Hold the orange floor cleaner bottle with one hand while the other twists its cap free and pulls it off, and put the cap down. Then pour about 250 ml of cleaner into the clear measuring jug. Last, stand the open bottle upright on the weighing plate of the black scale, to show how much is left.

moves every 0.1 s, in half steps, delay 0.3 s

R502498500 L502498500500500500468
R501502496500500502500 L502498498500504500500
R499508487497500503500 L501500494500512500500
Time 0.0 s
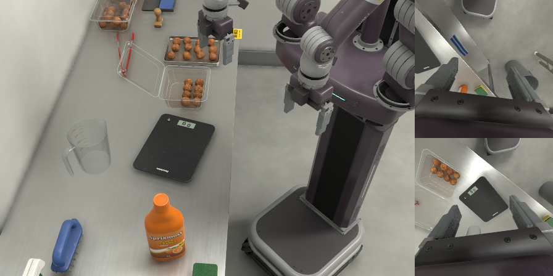C548 R505714528500600500565500424094e553613553 L560715459500600499566500425094e610613481

R492516472494500507500 L503502486500522500500
R485526456489500512500 L503502478500530500500
R482538435484500517500 L503504470500536500500
R482546416481500522500 L502506464500536500500
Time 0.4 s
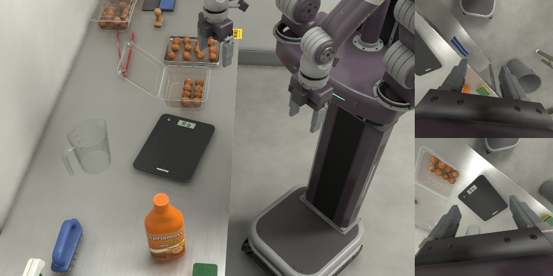C548 R505716526498600499565500424094e552614553 L560715458500600499561499421062e609613480

R480546404476500525500 L503506460500536502500
R480544397472500527500 L504504456500536502500
R480544397472500527500 L504504456498536500500
R482542398472500527500e462530430 L503506458498536500500e492502490
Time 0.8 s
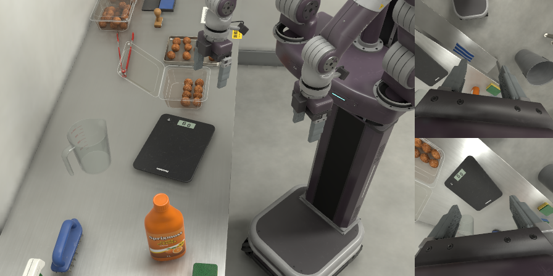C548 R500726508482597485565500424094e545618544 L560716450500600500534500406062e607614477

R484540396471502528500 L503506460500534500500e488508479
R484542396473504529500 L503506458500534500500
R484544398475504531500 L503506458498536500500
R483546402477506532500 L503504460498536500500
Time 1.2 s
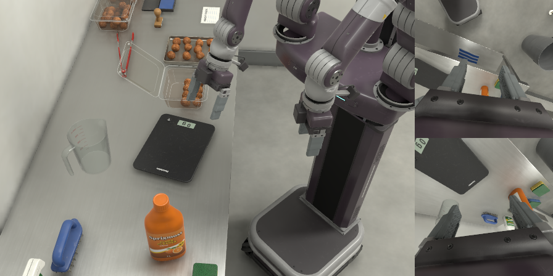C548 R495736486464587466565497424094e538625529 L561717440500600500508500400062e605616472

R484546406476508534500 L504504464498536500500
R486544407478510534500 L503502470500536502500
R488540407480510535500 L503502478500536502500
R490536406480510535500 L503500486498536500500
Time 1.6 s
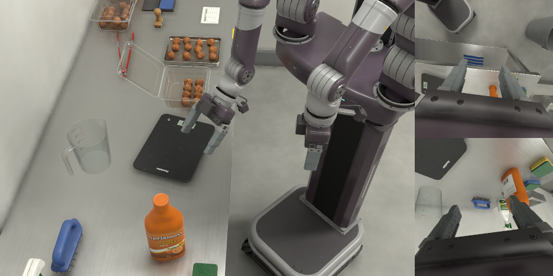C548 R491747463444570455561499421094e535642510 L561719431500600500480500402062e602618467

R492530404481510533500 L503500497498536500500
R497524403481512531500 L500498502500536500500
R501516412484512527500 L500498502500536500500
R504510425487510520500 L502498502500536500500
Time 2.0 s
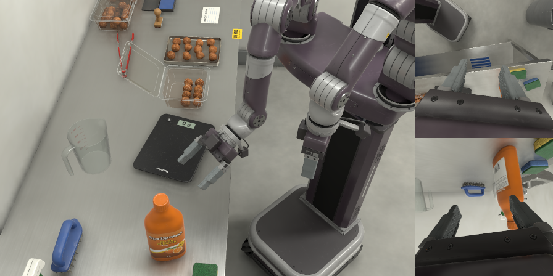C548 R488756442426547453555501416094e540664493 L561720427500600499453499412062e602618465

R506504444489508514500 L501498504500530500500
R505502466492504508500 L501498504500522500500
R503500484495502505500 L501498504500514500500
R501498496
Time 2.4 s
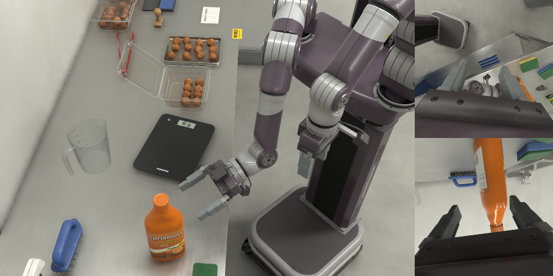C548 R488759426416532455547501412094e545679486 L561720427500600500434500425062e602619465

hold
hold
hold
hold
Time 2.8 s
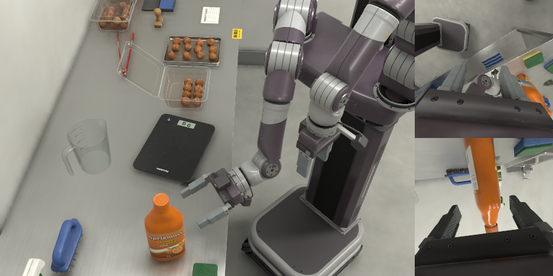C548 R489759423414527456546500411094e547685484 L561720427500600500427500431062e602619465

R501496504 L501496506
hold
hold
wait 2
R494500501
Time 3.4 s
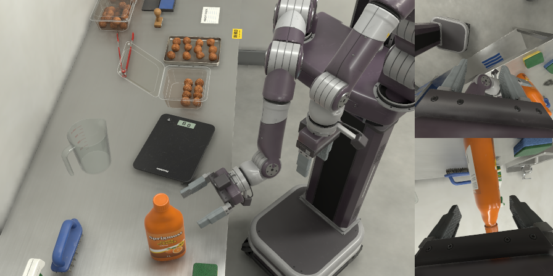C548 R489759423415527456546500411094e547685484 L561719427500600500428500431062e602618465

R486502497
R475506491
R463510482
R451514473
R443516471
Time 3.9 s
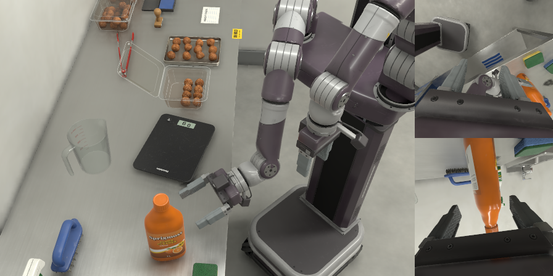C548 R487759422415527456546500411094e545687484 L562719427500600500428500431062e602618465

R445516471
R450514475
R465508482500500500500
R480504489
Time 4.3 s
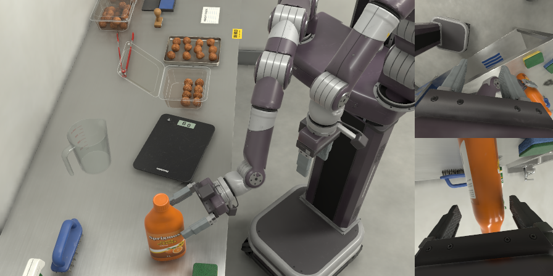C548 R475763415414527456545500411094e539698485 L561719427500600500428500431062e602618465

R491500496
R494498499
hold
R500498502
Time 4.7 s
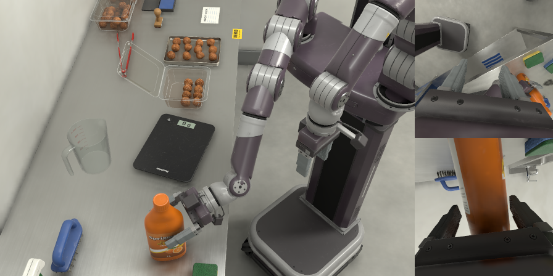C548 R468765411414528457545500411094e537706487 L561719427500600500428500431062e602618465

hold
hold
R501498504500500500464
hold
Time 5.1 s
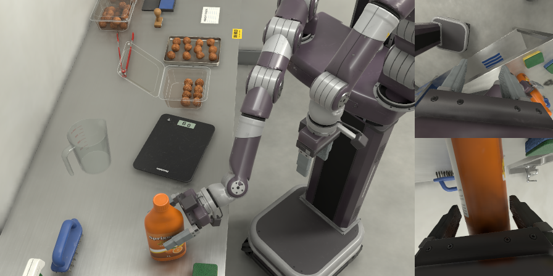C548 R468766411414528456545500411094e537707487 L561719427500600500428500431062e602618465

hold
hold
R501496504 L499498504
R501486504 L495498505498504502500
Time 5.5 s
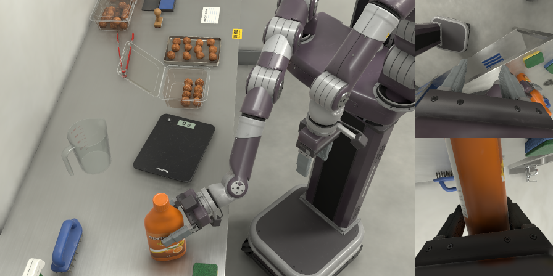C548 R468766411414528457545500411065e537707487 L561719427500600500428500431062e602618465

R505472505500498502500 L486498507498510502500
R518452512499490506490 L473496510500520502500
R536444522498480508500 L462496512499528504500
R554454532498472508500 L456496515497534505500
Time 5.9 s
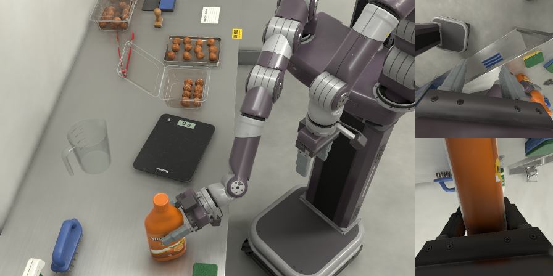C548 R468765411415528456546500411065e537704487 L560719427499600499426499433062e601619465

R564470537498466510500 L449496516495536505500
R566482537497464512500 L447498517495538505500
R566486535498462510500 L446496515497538505500
R568484535498462510500 L444496514497538505500
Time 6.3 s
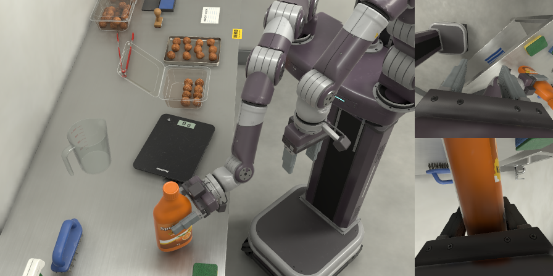C548 R475758415421525445558502418064e537688487 L553719429497600499415497448062e598620465

R568486535497464512500 L446496515495538505500
R564486535497466512500 L448498513495538505500
R557486531498470510500 L448498513495538505500
R540488521498478508500 L446496515495538505500
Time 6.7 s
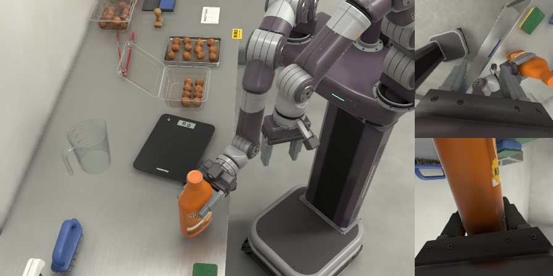C548 R490756424438520424578506438063e536680491 L540719432494600497403493475062e593622466

R524490511497486505500 L446496515495536505500
L446498513493536505500
R504492501 L448498513493538505500
L452496514495534505500
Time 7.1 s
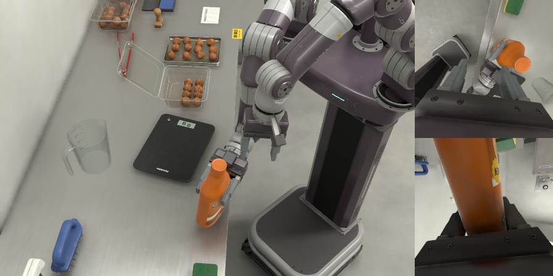C548 R503755431456516412590511457063e534678494 L526718434490599495401490508062e585626466

L459496511495530505500
L472496508495522503500
L484498507498512502500
L495498505498506502500
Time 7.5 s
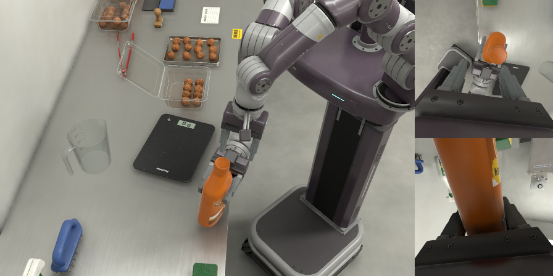C548 R503755431457515411590511458063e534679494 L516718436487599494406489532062e580629467

hold
hold
hold
R502494502 L502498502
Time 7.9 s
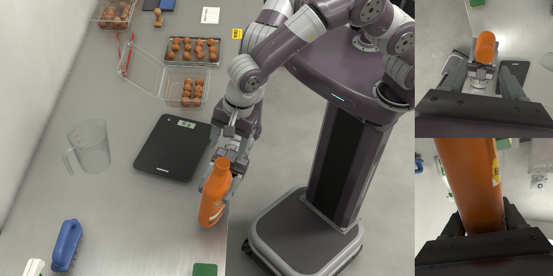C548 R503755431457515411590511458063e534679494 L511718437485599493410489543062e578631467

hold
hold
hold
hold
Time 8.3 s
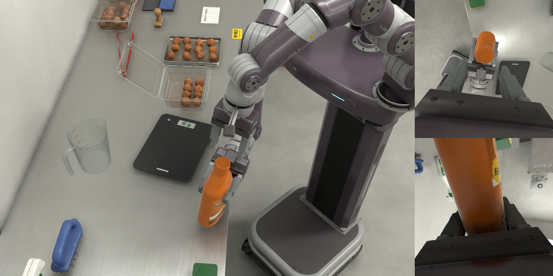C548 R503755431457515411590511458063e534679494 L511718437485599493410489543062e578631467

R502492500493498503500 L502508502
R502490500487498505500 L500518502
R502490500485498505500 L496532501
R503490503485498505500 L492540498
R503492503489498502500 L494536499
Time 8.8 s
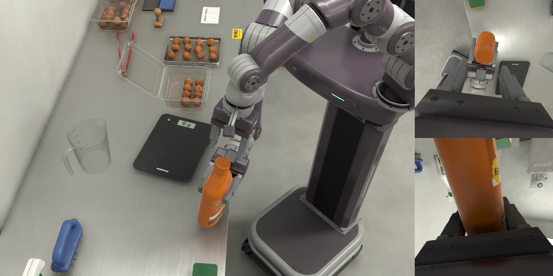C548 R503754430458511410590510459063e533681494 L511720437485599493410489543062e577632467

L498522502
R502494502500500502500 L502510502
hold
hold
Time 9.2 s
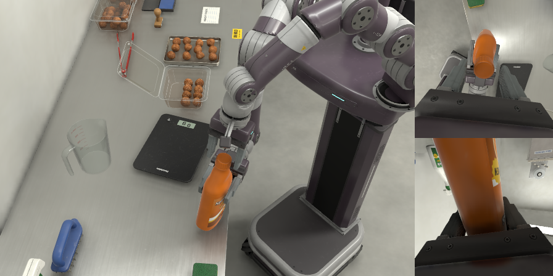C548 R503754430459503409591508459063e533684494 L509727437485599493410489543062e574635466

hold
hold
hold
hold
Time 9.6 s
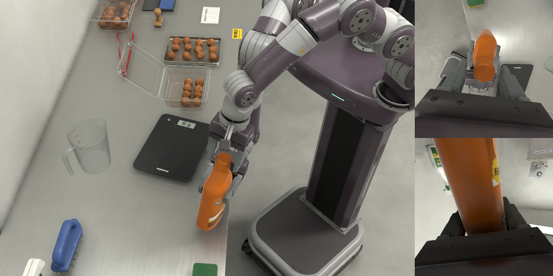C548 R503754430459503409591509459063e533684494 L509729437485599493410489543062e573636465

L503496503
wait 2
L503498503
hold
L503498503500500500460
L503498503500500500460
L503498503500500500460
L504498501500500500490
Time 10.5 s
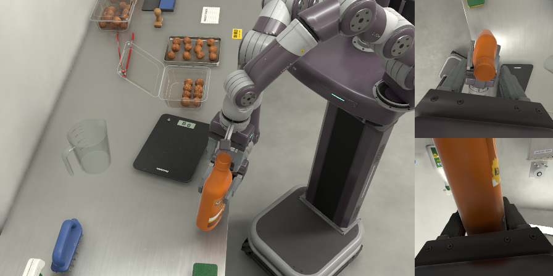C548 R503754430459503409591509459063e533685494 L509729437485599493410489543062e574636465

L504498501502494500490
L503498503502482500490
L502498502503468503500
L502498502507454504500
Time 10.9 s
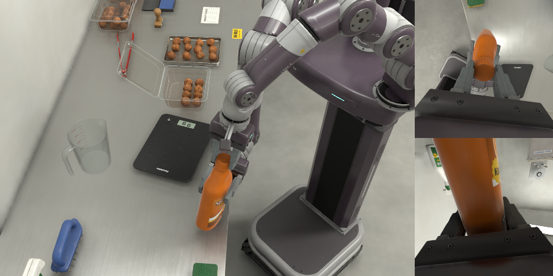C548 R504754430459503409591510459063e532684494 L509729437484599493410489543038e574636465

L503498503509438504500
L504498501511424505500
L504498501513412505500
L504498501515404505500
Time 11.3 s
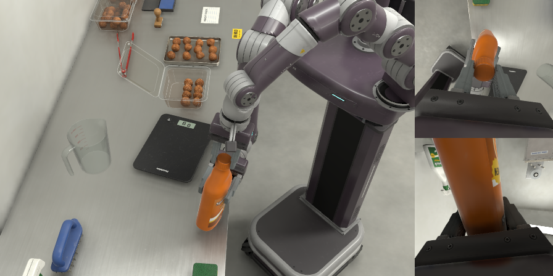C548 R504754430461503408592510461063e532685495 L509729437484599493403486519038e574636465

L503498503515400505500
L503498503515400505500
L503500503515400505500
L504500501515400505500
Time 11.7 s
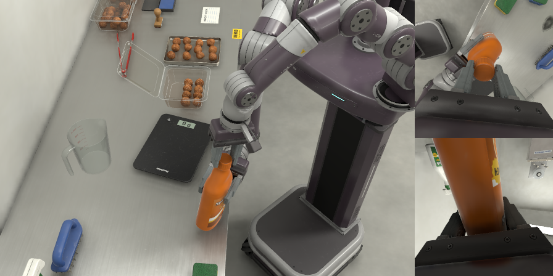C548 R504754430459502409591510459063e533685494 L509728437484599494409483461038e574636465

L504500501515400505500
L506500501513400505500
L505500503513400505500
L505500503515398505500
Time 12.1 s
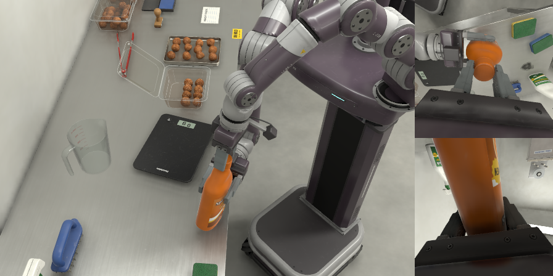C548 R504754430459502409591510459063e533685494 L509728437484599494472490405038e574636465

L503500503516398503500
L503500503516400503500
L505500503515400505500
L505500503515400505500
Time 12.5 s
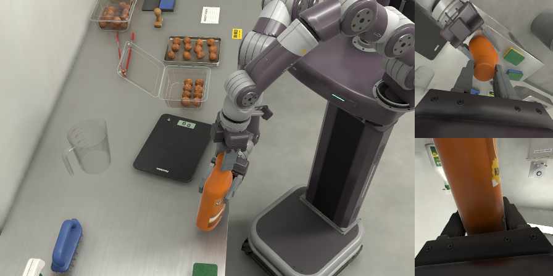C548 R504754430459502409591509459063e533685494 L509728437484598494547502412038e574636465

L505500503516400503500
L505500503516400503500
L505502503515400505500
L505502503515400505500
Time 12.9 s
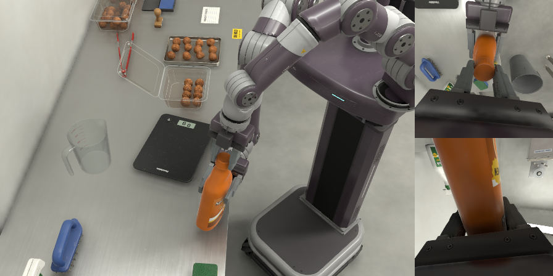C548 R504754430459502409591509459063e533685494 L509728437484598493591513461038e574636465

L503502503516400503500
L503500505518400504500
L503502505515400505500
L503502505515400505500
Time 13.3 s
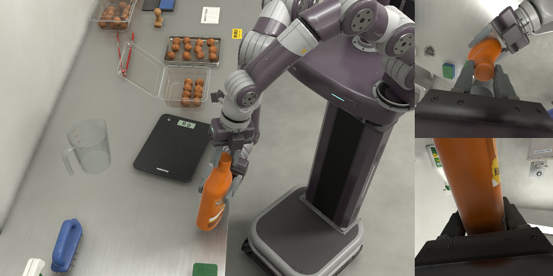C548 R503754430459502409591509459063e533685494 L509728436484598493588518545038e574636465

L503502503515410505500
L503502503511430505500
L503498503508452502500
L505490505504472501500
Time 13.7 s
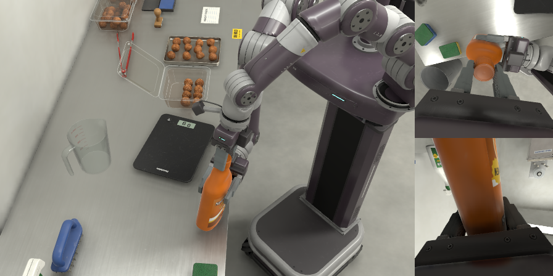C548 R503754430459503409591509459063e533685494 L509728437484599493532512594038e574636465

L505486505502486500500
hold
hold
hold
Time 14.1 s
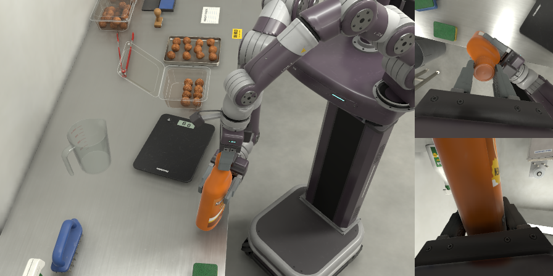C548 R503753430459502409591509459063e533685494 L509727437485599493501507600038e574636466

L503490503
L505484503
L505478503
R501494504 L507474506
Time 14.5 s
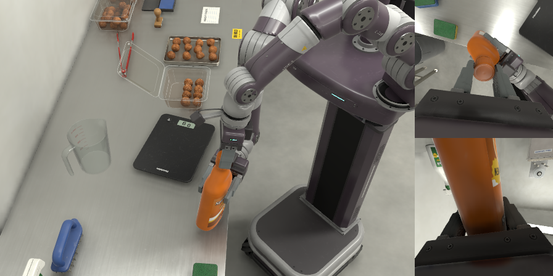C548 R503753430459502409591509459063e533685494 L510726437485599493499507600038e575635466

R492494507498502498500 L511468515500508500500
R481496510495504495500 L515470526498518500500
R461496518492506490500 L515486534498526498500
R441498528491508484500 L514508540500530492500
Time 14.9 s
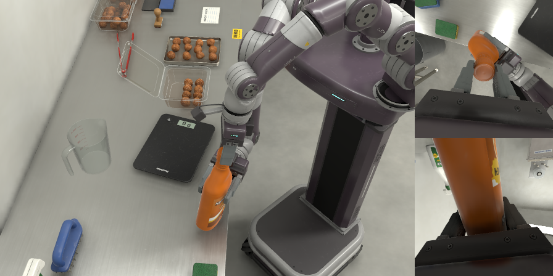C548 R503753430459503409591509459063e532684494 L510722437485599493499507600038e576633467

R418498537488512479500 L504542538503526488500
R405498542485516476500 L493572531503520488500
R398500545485516474500 L486588528502514490500
R397500547486516472500 L484592525502512492500
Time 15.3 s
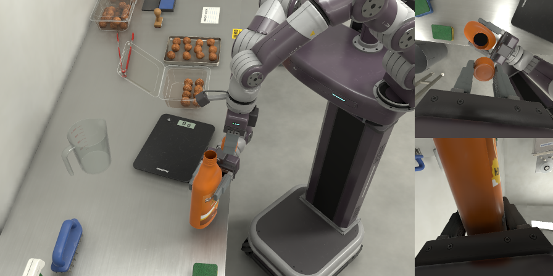C548 R493754435454502411589497454063e524686499 L513721445487599495520507598038e577632470

R397498547484516472500 L487592522501510496500
R398498545484516472500 L487592522500510498500
R399500547486516472500 L485594521500510498500
R400498546486518472500 L483594521500510498500
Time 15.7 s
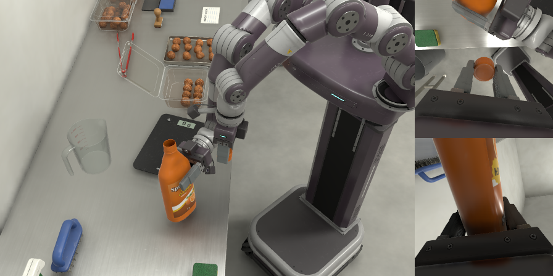C548 R472755443446503416581476447063e515687505 L510738449495600498530503595038e568641469

R400500546484518472500 L483594521500510498500
R402500546484516472500 L484594519500508498500
R418500546482512471500 L486592517502508500500
R437498544477508472500 L491586514502508500500
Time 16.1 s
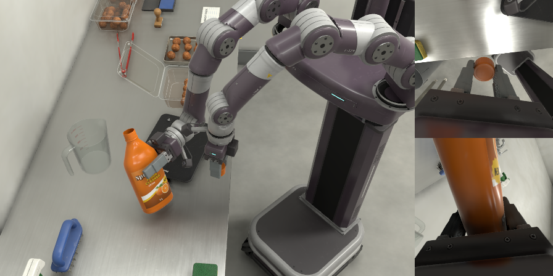C548 R446757454436507423564451442063e504690516 L505762455499600499538501592038e557661470

R457496536478506479500 L496576509
R474494527481504484500 L497566505500502502500
R488496518486500489500 L500552502
R496494509491500494500 L502536500
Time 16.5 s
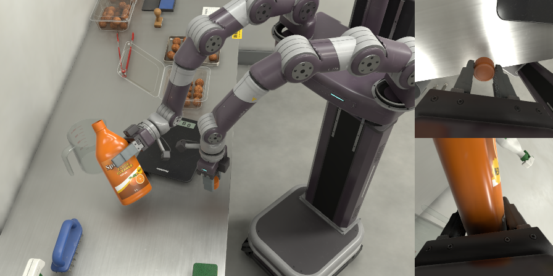C548 R429758462433511427549432445063e499692522 L502780458501600500544500590038e552675471

R501494504495502497500 L504520501
L504510501
L502504500
L504502499
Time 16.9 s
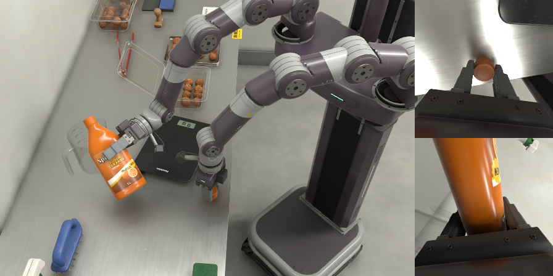C548 R424759466432510427541423452063e497694526 L501794459500600500545500590038e550687471

hold
hold
hold
hold
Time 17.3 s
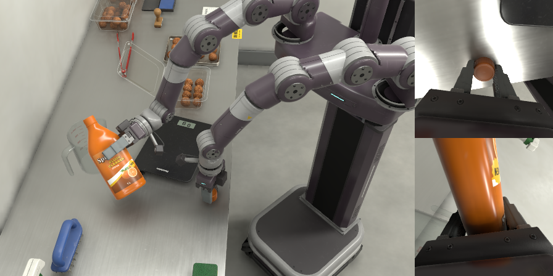C548 R424759466432509427541423452063e497694526 L501795459500600500544500590038e550688471

hold
R506490499
L506496499
R506492499
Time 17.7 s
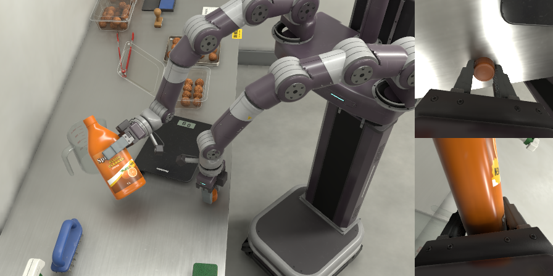C548 R424759466432509427541423452063e497694526 L501795459500600500544500590038e550688471

hold
hold
hold
L504502501
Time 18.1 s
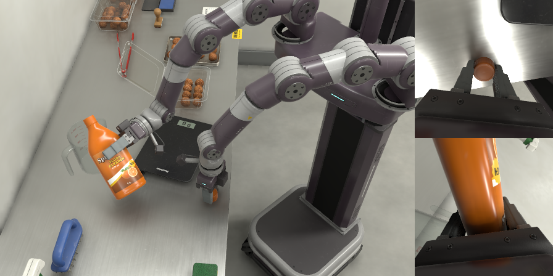C548 R425758466432509427541423452063e497694526 L502795459500600500544500590038e550688471

L504506501
L504498501
hold
hold
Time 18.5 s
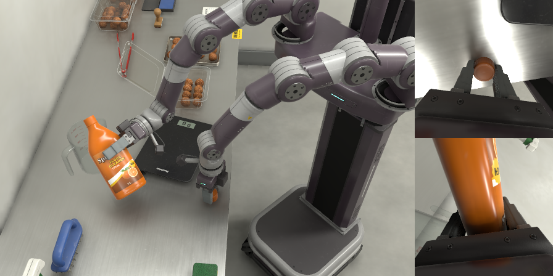C548 R425758466432509427541423452063e497694526 L501795459500600500544500590038e550688471

hold
hold
hold
L504498499500500500520
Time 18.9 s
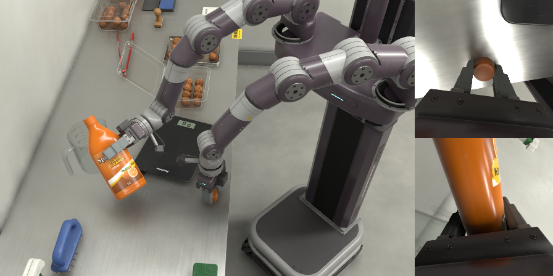C548 R425759466432509427541423452063e497694526 L501795459500600500544500590038e550688471

hold
L504496501
hold
hold
L504490501
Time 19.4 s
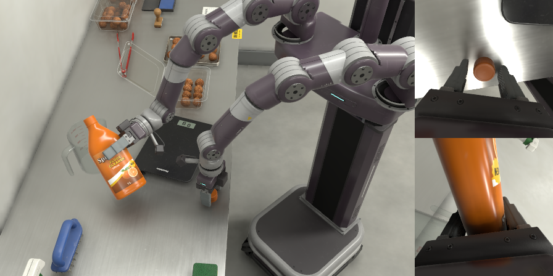C548 R425759466432509427541423452063e497694526 L501795459500600500544500590058e550688471

R506494499495500497500 L504480499
R507492497490500492500 L506462499
R509490496484500488500 L508442500
R509486496479500485500 L526430491
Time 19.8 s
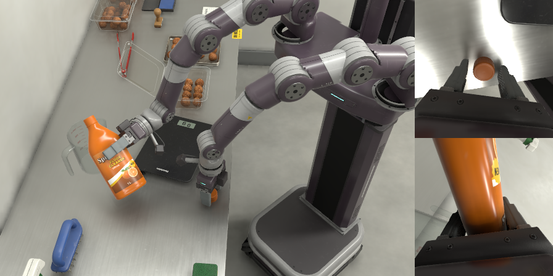C548 R425759466432509427541422452063e497694526 L501794459500600500544500590058e550687471

R509486496476500480500 L551428481
R507484495478500481500 L565440475
R507484497481500484500 L565456475
R504486499486500489500 L551472481
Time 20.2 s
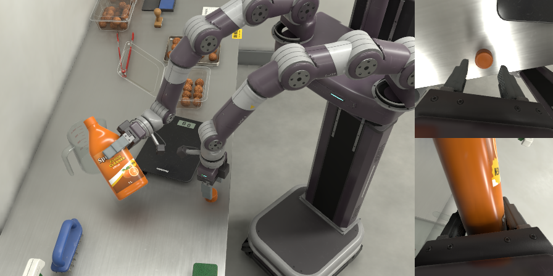C548 R425758465433507426534415460063e497695525 L503784458500600500544500590058e552676470

R504488501491500494500 L534484487
R504492501495500497500 L518492494
L509496498
R504494501496500499500
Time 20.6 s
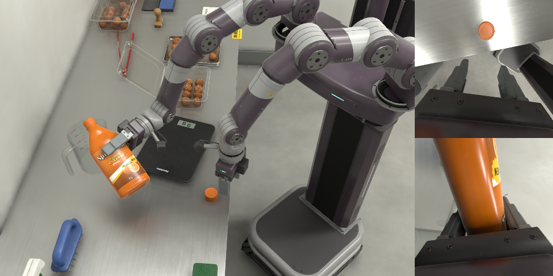C548 R426756465434505425523406473063e497694525 L516773453499600500544500590058e559661466

hold
hold
hold
hold
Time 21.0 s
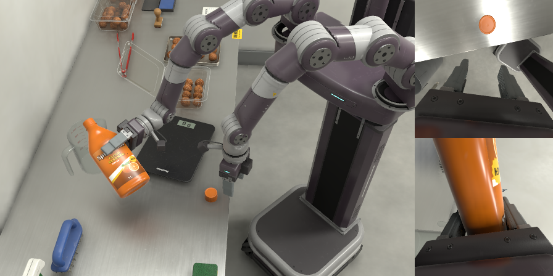C548 R426756465434505425522406475063e497694525 L517773452500600500544500590058e559660466

R504490501497500497500
R504488501493500494500
R504486499488500491500
R504486499485500486500
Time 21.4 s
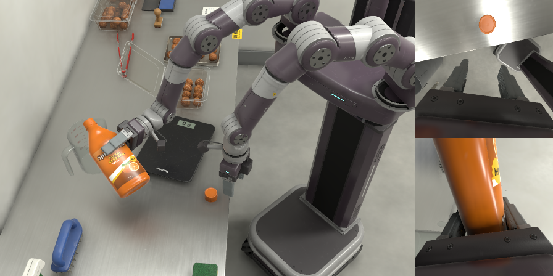C548 R426756465434505425522406475063e497694525 L517773452500600500544500590058e559660466

R504482501481500484500
R503478503479500485500
R503478503481500486500
R504478501483500486500
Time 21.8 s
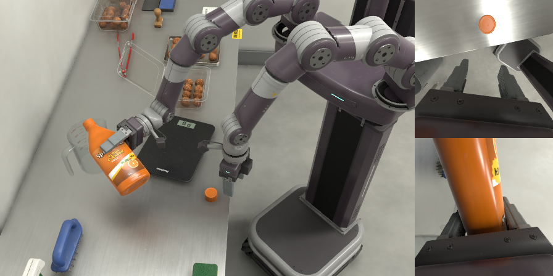C548 R426754465434504425514402483063e497693525 L517773452500600500544500590058e559660466

R502480498488502491500
R502484498493502494500
R504490501495500497500
hold
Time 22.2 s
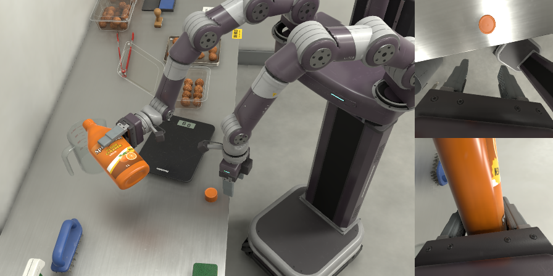C548 R426751465434501425503400496063e496692526 L517773452500600500544500590058e559660466

hold
hold
hold
hold
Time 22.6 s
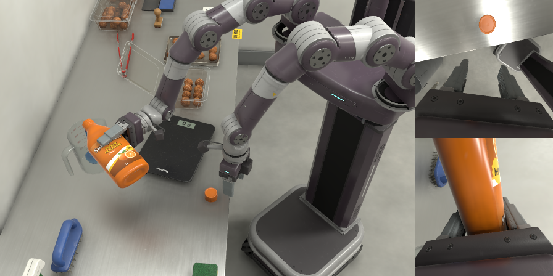C548 R426750465434500425502400498063e496691526 L517773452500600500544500590058e559660466

hold
hold
hold
hold
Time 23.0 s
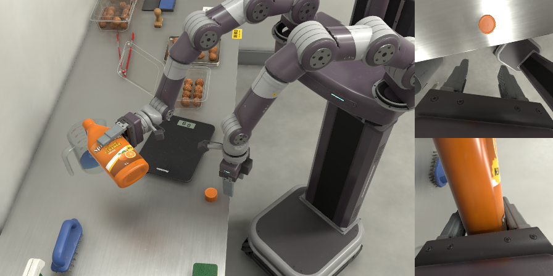C548 R426750465434500425502400498063e496691526 L517773452500600500544500590058e559660466

hold
hold
hold
hold
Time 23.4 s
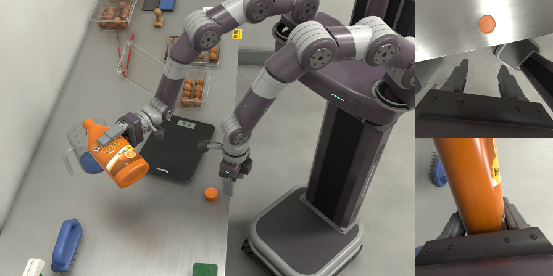C548 R426750465434500425502400498063e496691526 L517773452500600500544500590058e559660466

hold
hold
hold
hold
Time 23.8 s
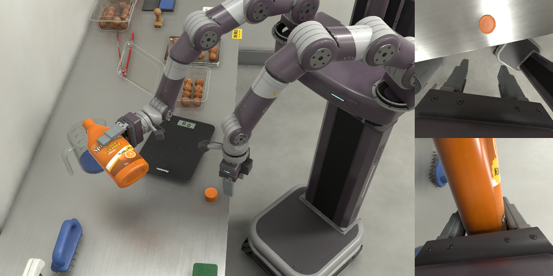C548 R426750465434500425502400498063e496691526 L517773452500600500544500590058e559660466

hold
hold
hold
hold
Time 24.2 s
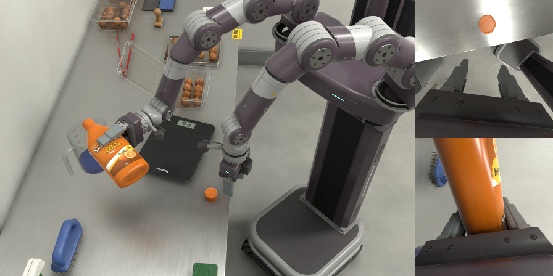C548 R426750465434500425502400498063e496691526 L517773452500600500544500590058e559660466

hold
hold
hold
hold
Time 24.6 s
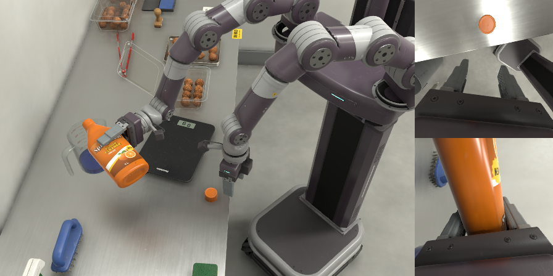C548 R426750465434500425502400498063e496691526 L517773452500600500544500590058e559660466

hold
hold
hold
hold
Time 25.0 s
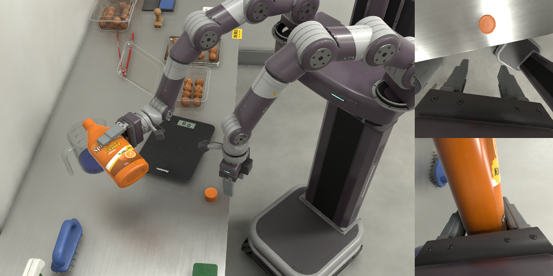C548 R426750465434500425502400498063e496691526 L517773452500600500544500590058e559660466

hold
hold
hold
hold
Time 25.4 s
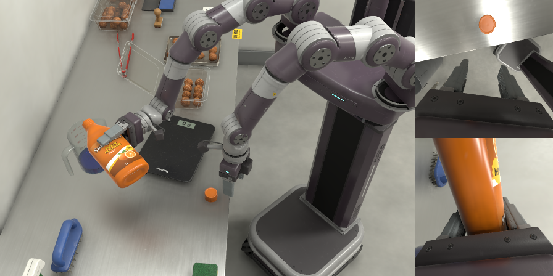C548 R426750465434500425502400498063e496691526 L517773452500600500544500590058e559660466

hold
hold
hold
hold
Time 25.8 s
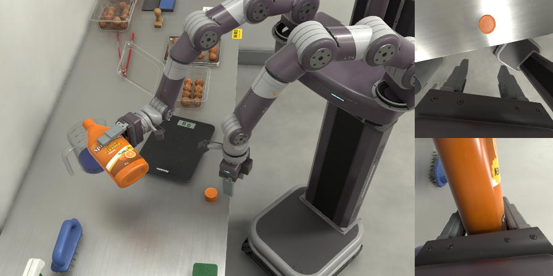C548 R426750465434500425502400498063e496691526 L517773452500600500544500590058e559660466

hold
hold
hold
hold
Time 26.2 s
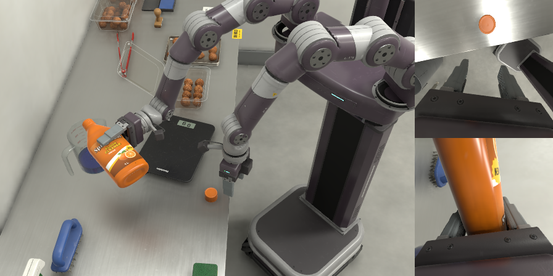C548 R426750465434500425502400498063e496691526 L517773452500600500544500590058e559660466

hold
hold
hold
hold
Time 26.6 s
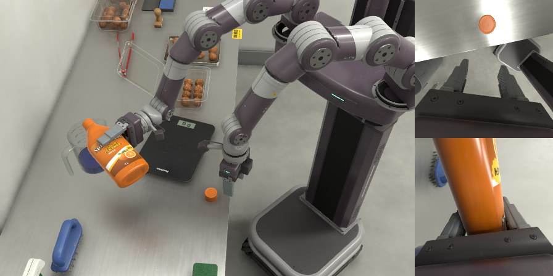C548 R426750465434500425502400498063e496691526 L517773452500600500544500590058e559660466

hold
hold
R504494499500500500500
R504496499503500503500
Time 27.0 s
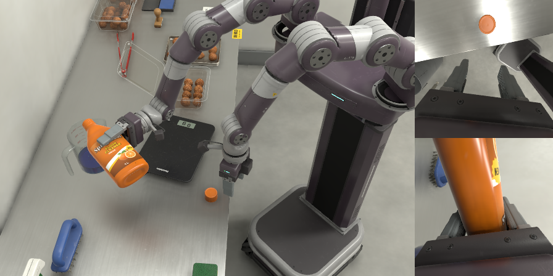C548 R426750465434500425502400498063e496691526 L517773452500600500544500590058e559660466

R506502499507500506500
R506510499512500511500
R504516499518500518500
R504514501524500522500
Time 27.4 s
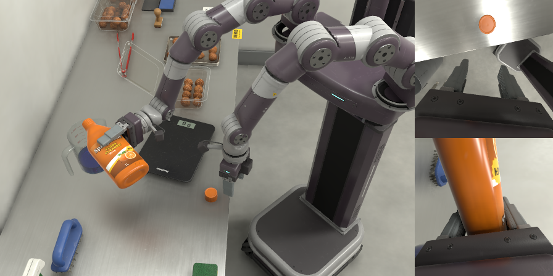C548 R426751465434501425504400494063e497691526 L517773452500600500544500590058e559660466

R506512501526500522500
R504510501526500522500
R502508502526500522500
R501506504524500520500
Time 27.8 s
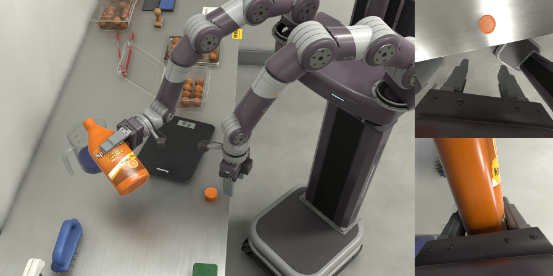C548 R426755465434504425518404478063e497694525 L517773452500600500544500590058e559660466

R501502506520500519500
R501498506515500514500
R501496504509500506500
R504494501502500502500
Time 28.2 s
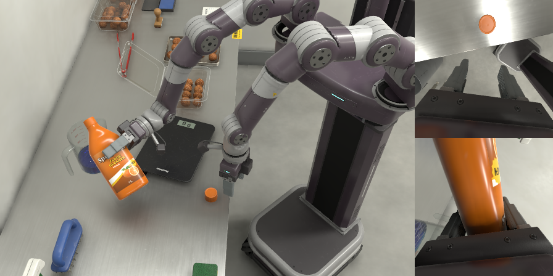C548 R425758465433508427535416459063e497695525 L517773452500600500544500590058e559660466

hold
hold
hold
hold
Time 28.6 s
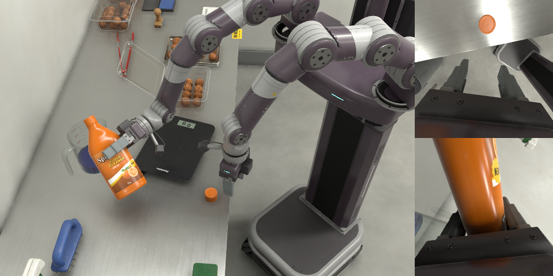C548 R425758466432509427539421454063e497694525 L517773452500600500544500590058e559660466

hold
hold
hold
hold
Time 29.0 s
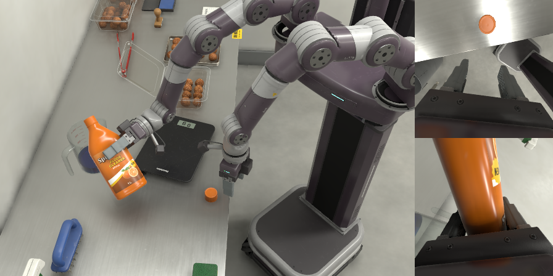C548 R425758466432509427539420454063e497694525 L517773452500600500544500590058e559660466

hold
hold
hold
hold
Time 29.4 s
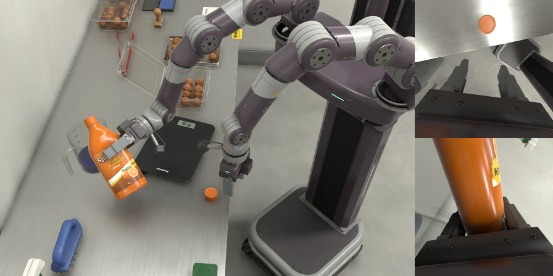C548 R425758466432509427539420454063e497694525 L517773452500600500544500590058e559660466

hold
hold
hold
hold
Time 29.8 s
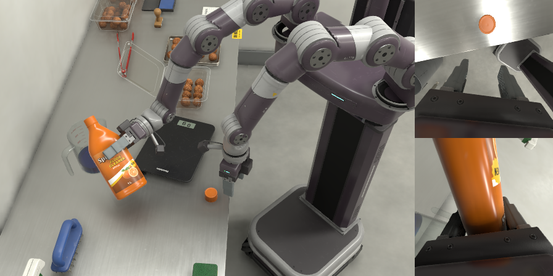C548 R425758466432509427539420454063e497694525 L517773452500600500544500590058e559660466

R507494497502500502500
R510492494503500505500
R517492489508500508500
R523490487514498511500
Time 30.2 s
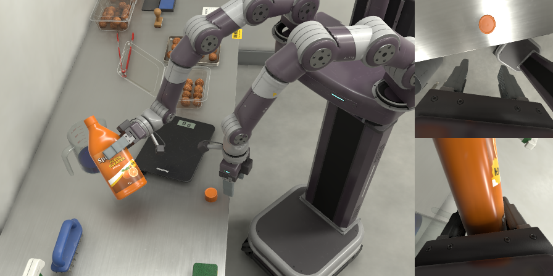C548 R425758466432509427540421453063e497694525 L517773452500600500544500590058e559660466

R533488491519498516500
R545486502522498521500
R558486527523496526500
R565482551523492526500
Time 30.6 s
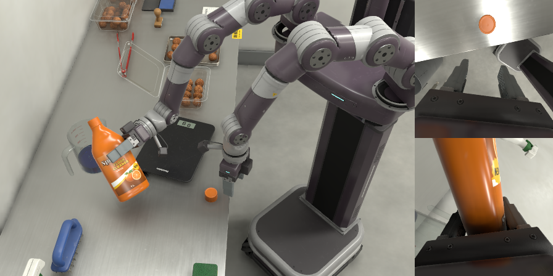C548 R430758464432511428548432444063e499691523 L517773452500600500544500590058e559660466

R570482565523490526500
R570482571523490528500
R570484571523492528500
R571482569523492526500
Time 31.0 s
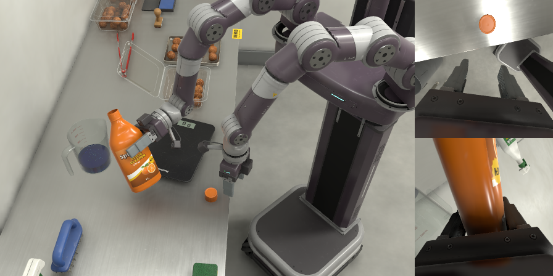C548 R443755473433513427562454436063e500682526 L517773452500600500544500590058e559660466

R571482569523490526500
R569486568521490527500
R559502558518492522500
R545518545515494518500
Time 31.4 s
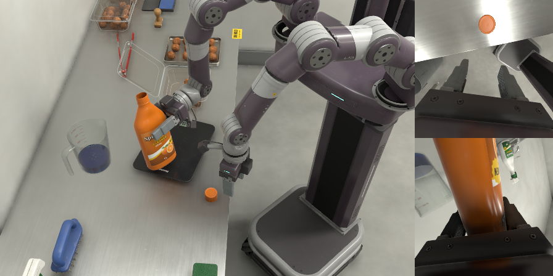C548 R456753487435514425571477434063e500677533 L517773452500600500544500590058e559660466

R529524527508496510500
R514526509
R506518501
R504508501
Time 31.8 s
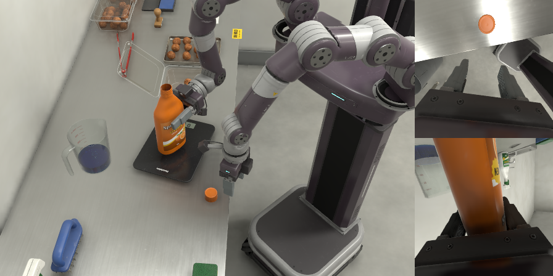C548 R467755499437514424577498436063e500678543 L517773452500600500544500590058e559660466

R504502501
hold
hold
R504496501502500502500
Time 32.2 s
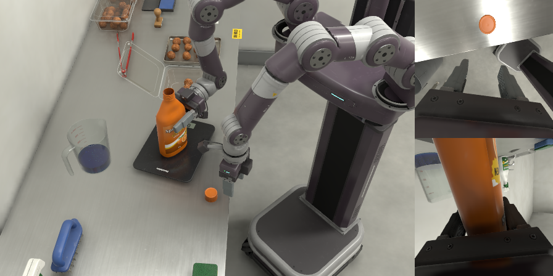C548 R467759500437514424577498436063e499683544 L517773452500600500544500590058e559660466

hold
hold
hold
hold
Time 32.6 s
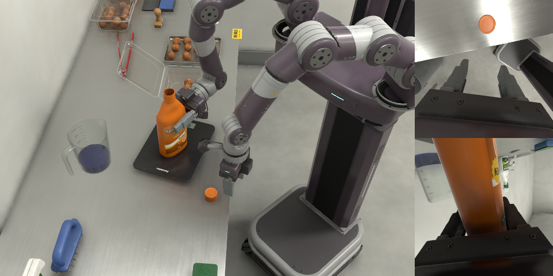C548 R467760500437514424577499436063e499683544 L517773452500600500544500590058e559660466

hold
R504496499
hold
R504496501
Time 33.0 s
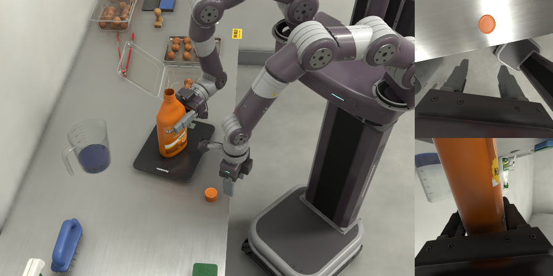C548 R467760500437514424577499436063e499683544 L517773452500600500544500590058e559660466

hold
hold
R502498500
R502502498
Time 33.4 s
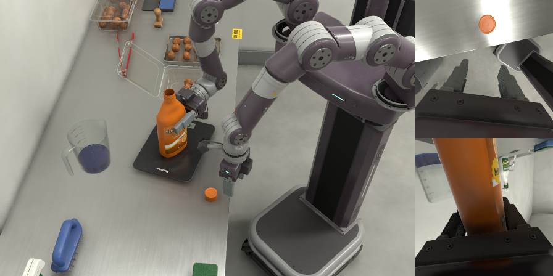C548 R468760500437514424577499436063e499683544 L517773452500600500544500590058e559660466

R504506499
R504496501
hold
hold
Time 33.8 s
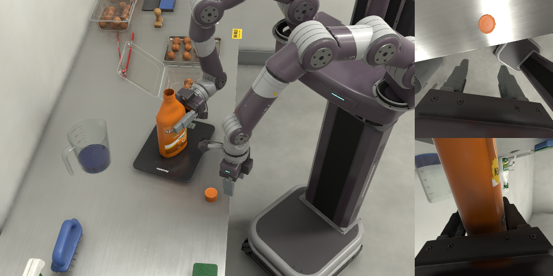C548 R467760500437514424577499436063e499684544 L518773452500600500544500590058e559660466

hold
hold
R504496499
R504498499502500500529
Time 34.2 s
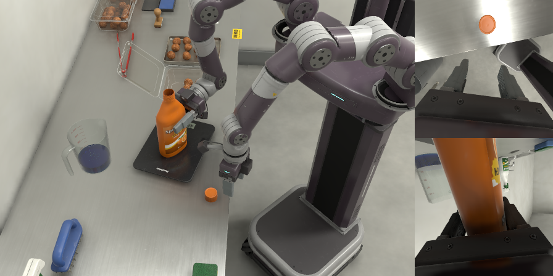C548 R467760500437514424577498436063e499683544 L517773452500600500544500590058e559660466

hold
hold
hold
R505496503
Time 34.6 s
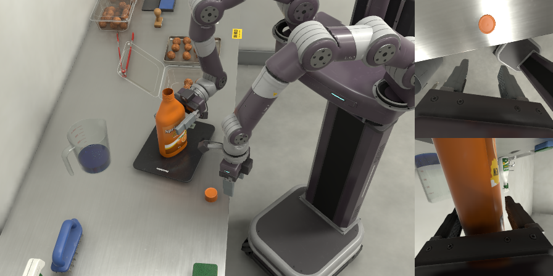C548 R468760500437515424577499436092e499683544 L517773452500600500544500590058e559660466

R513494513
R528490529
R545484549
R556482563
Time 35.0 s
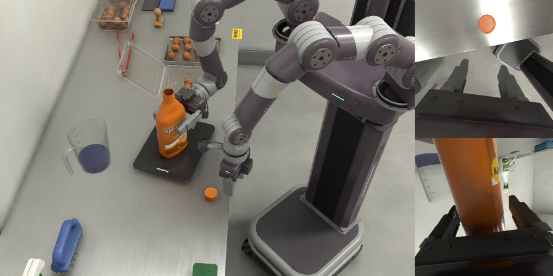C548 R468760501437515424577499436092e499683544 L517773452500600500544500590058e559661466

R559480568
R551482558
R537488539
R522492521
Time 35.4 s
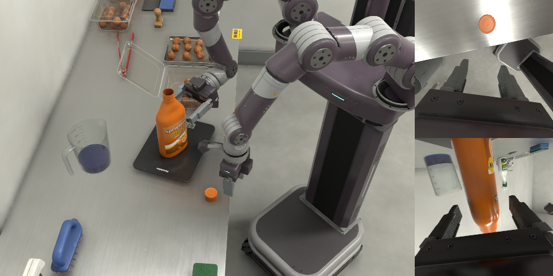C548 R478757512437515424577499436092e499682554 L517773452500600500544500590058e559660466

hold
hold
hold
R504498501
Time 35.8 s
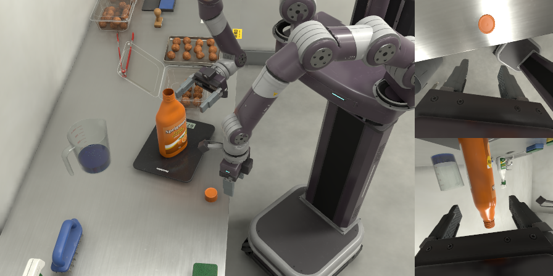C548 R484755520437515424577499436092e501681567 L517773452500600500544500590058e559661466

hold
hold
hold
R502500500
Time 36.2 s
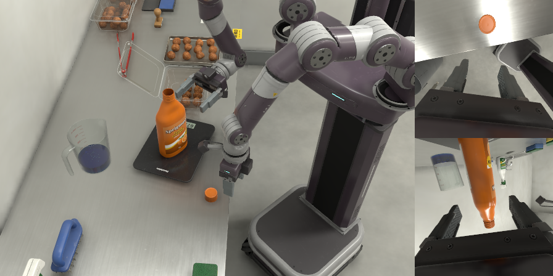C548 R484755520437515424577499436092e501681567 L517773452500600500544500590058e559661466

hold
hold
hold
hold
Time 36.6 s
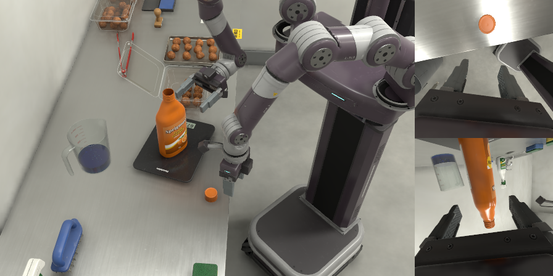C548 R484755520437515424577499436092e501681568 L517773452500600500544500590058e559661466

hold
hold
hold
hold
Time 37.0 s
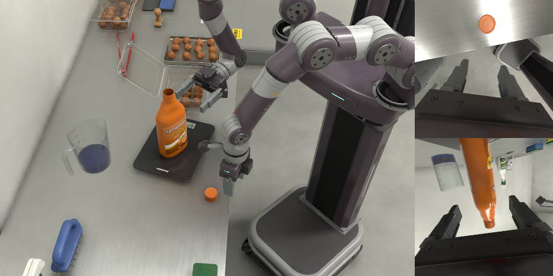C548 R484755520437515424577499436092e501681568 L517773452500600500544500590058e559661466

hold
hold
hold
hold
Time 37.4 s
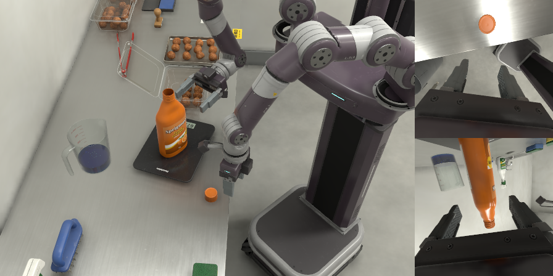C548 R484755520437515424577499436092e501681568 L517773452500600500544500590058e559661466

hold
hold
hold
hold
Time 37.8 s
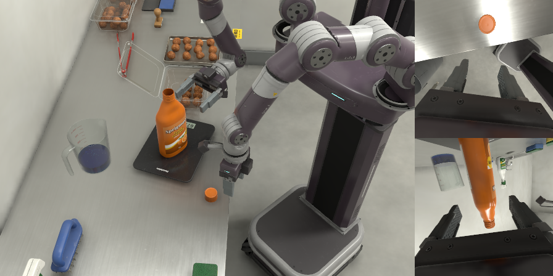C548 R484755520437515424577499436092e501681568 L517773452500600500544500590058e559661466

hold
hold
hold
hold
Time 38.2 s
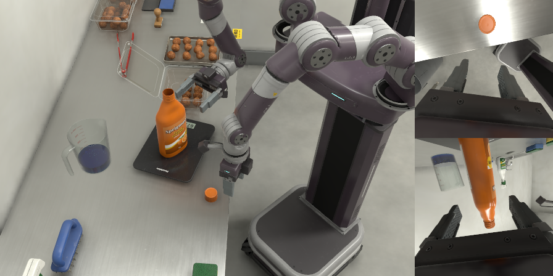C548 R484755520437515424577499436092e501681568 L517773452500600500544500590058e559661466

done
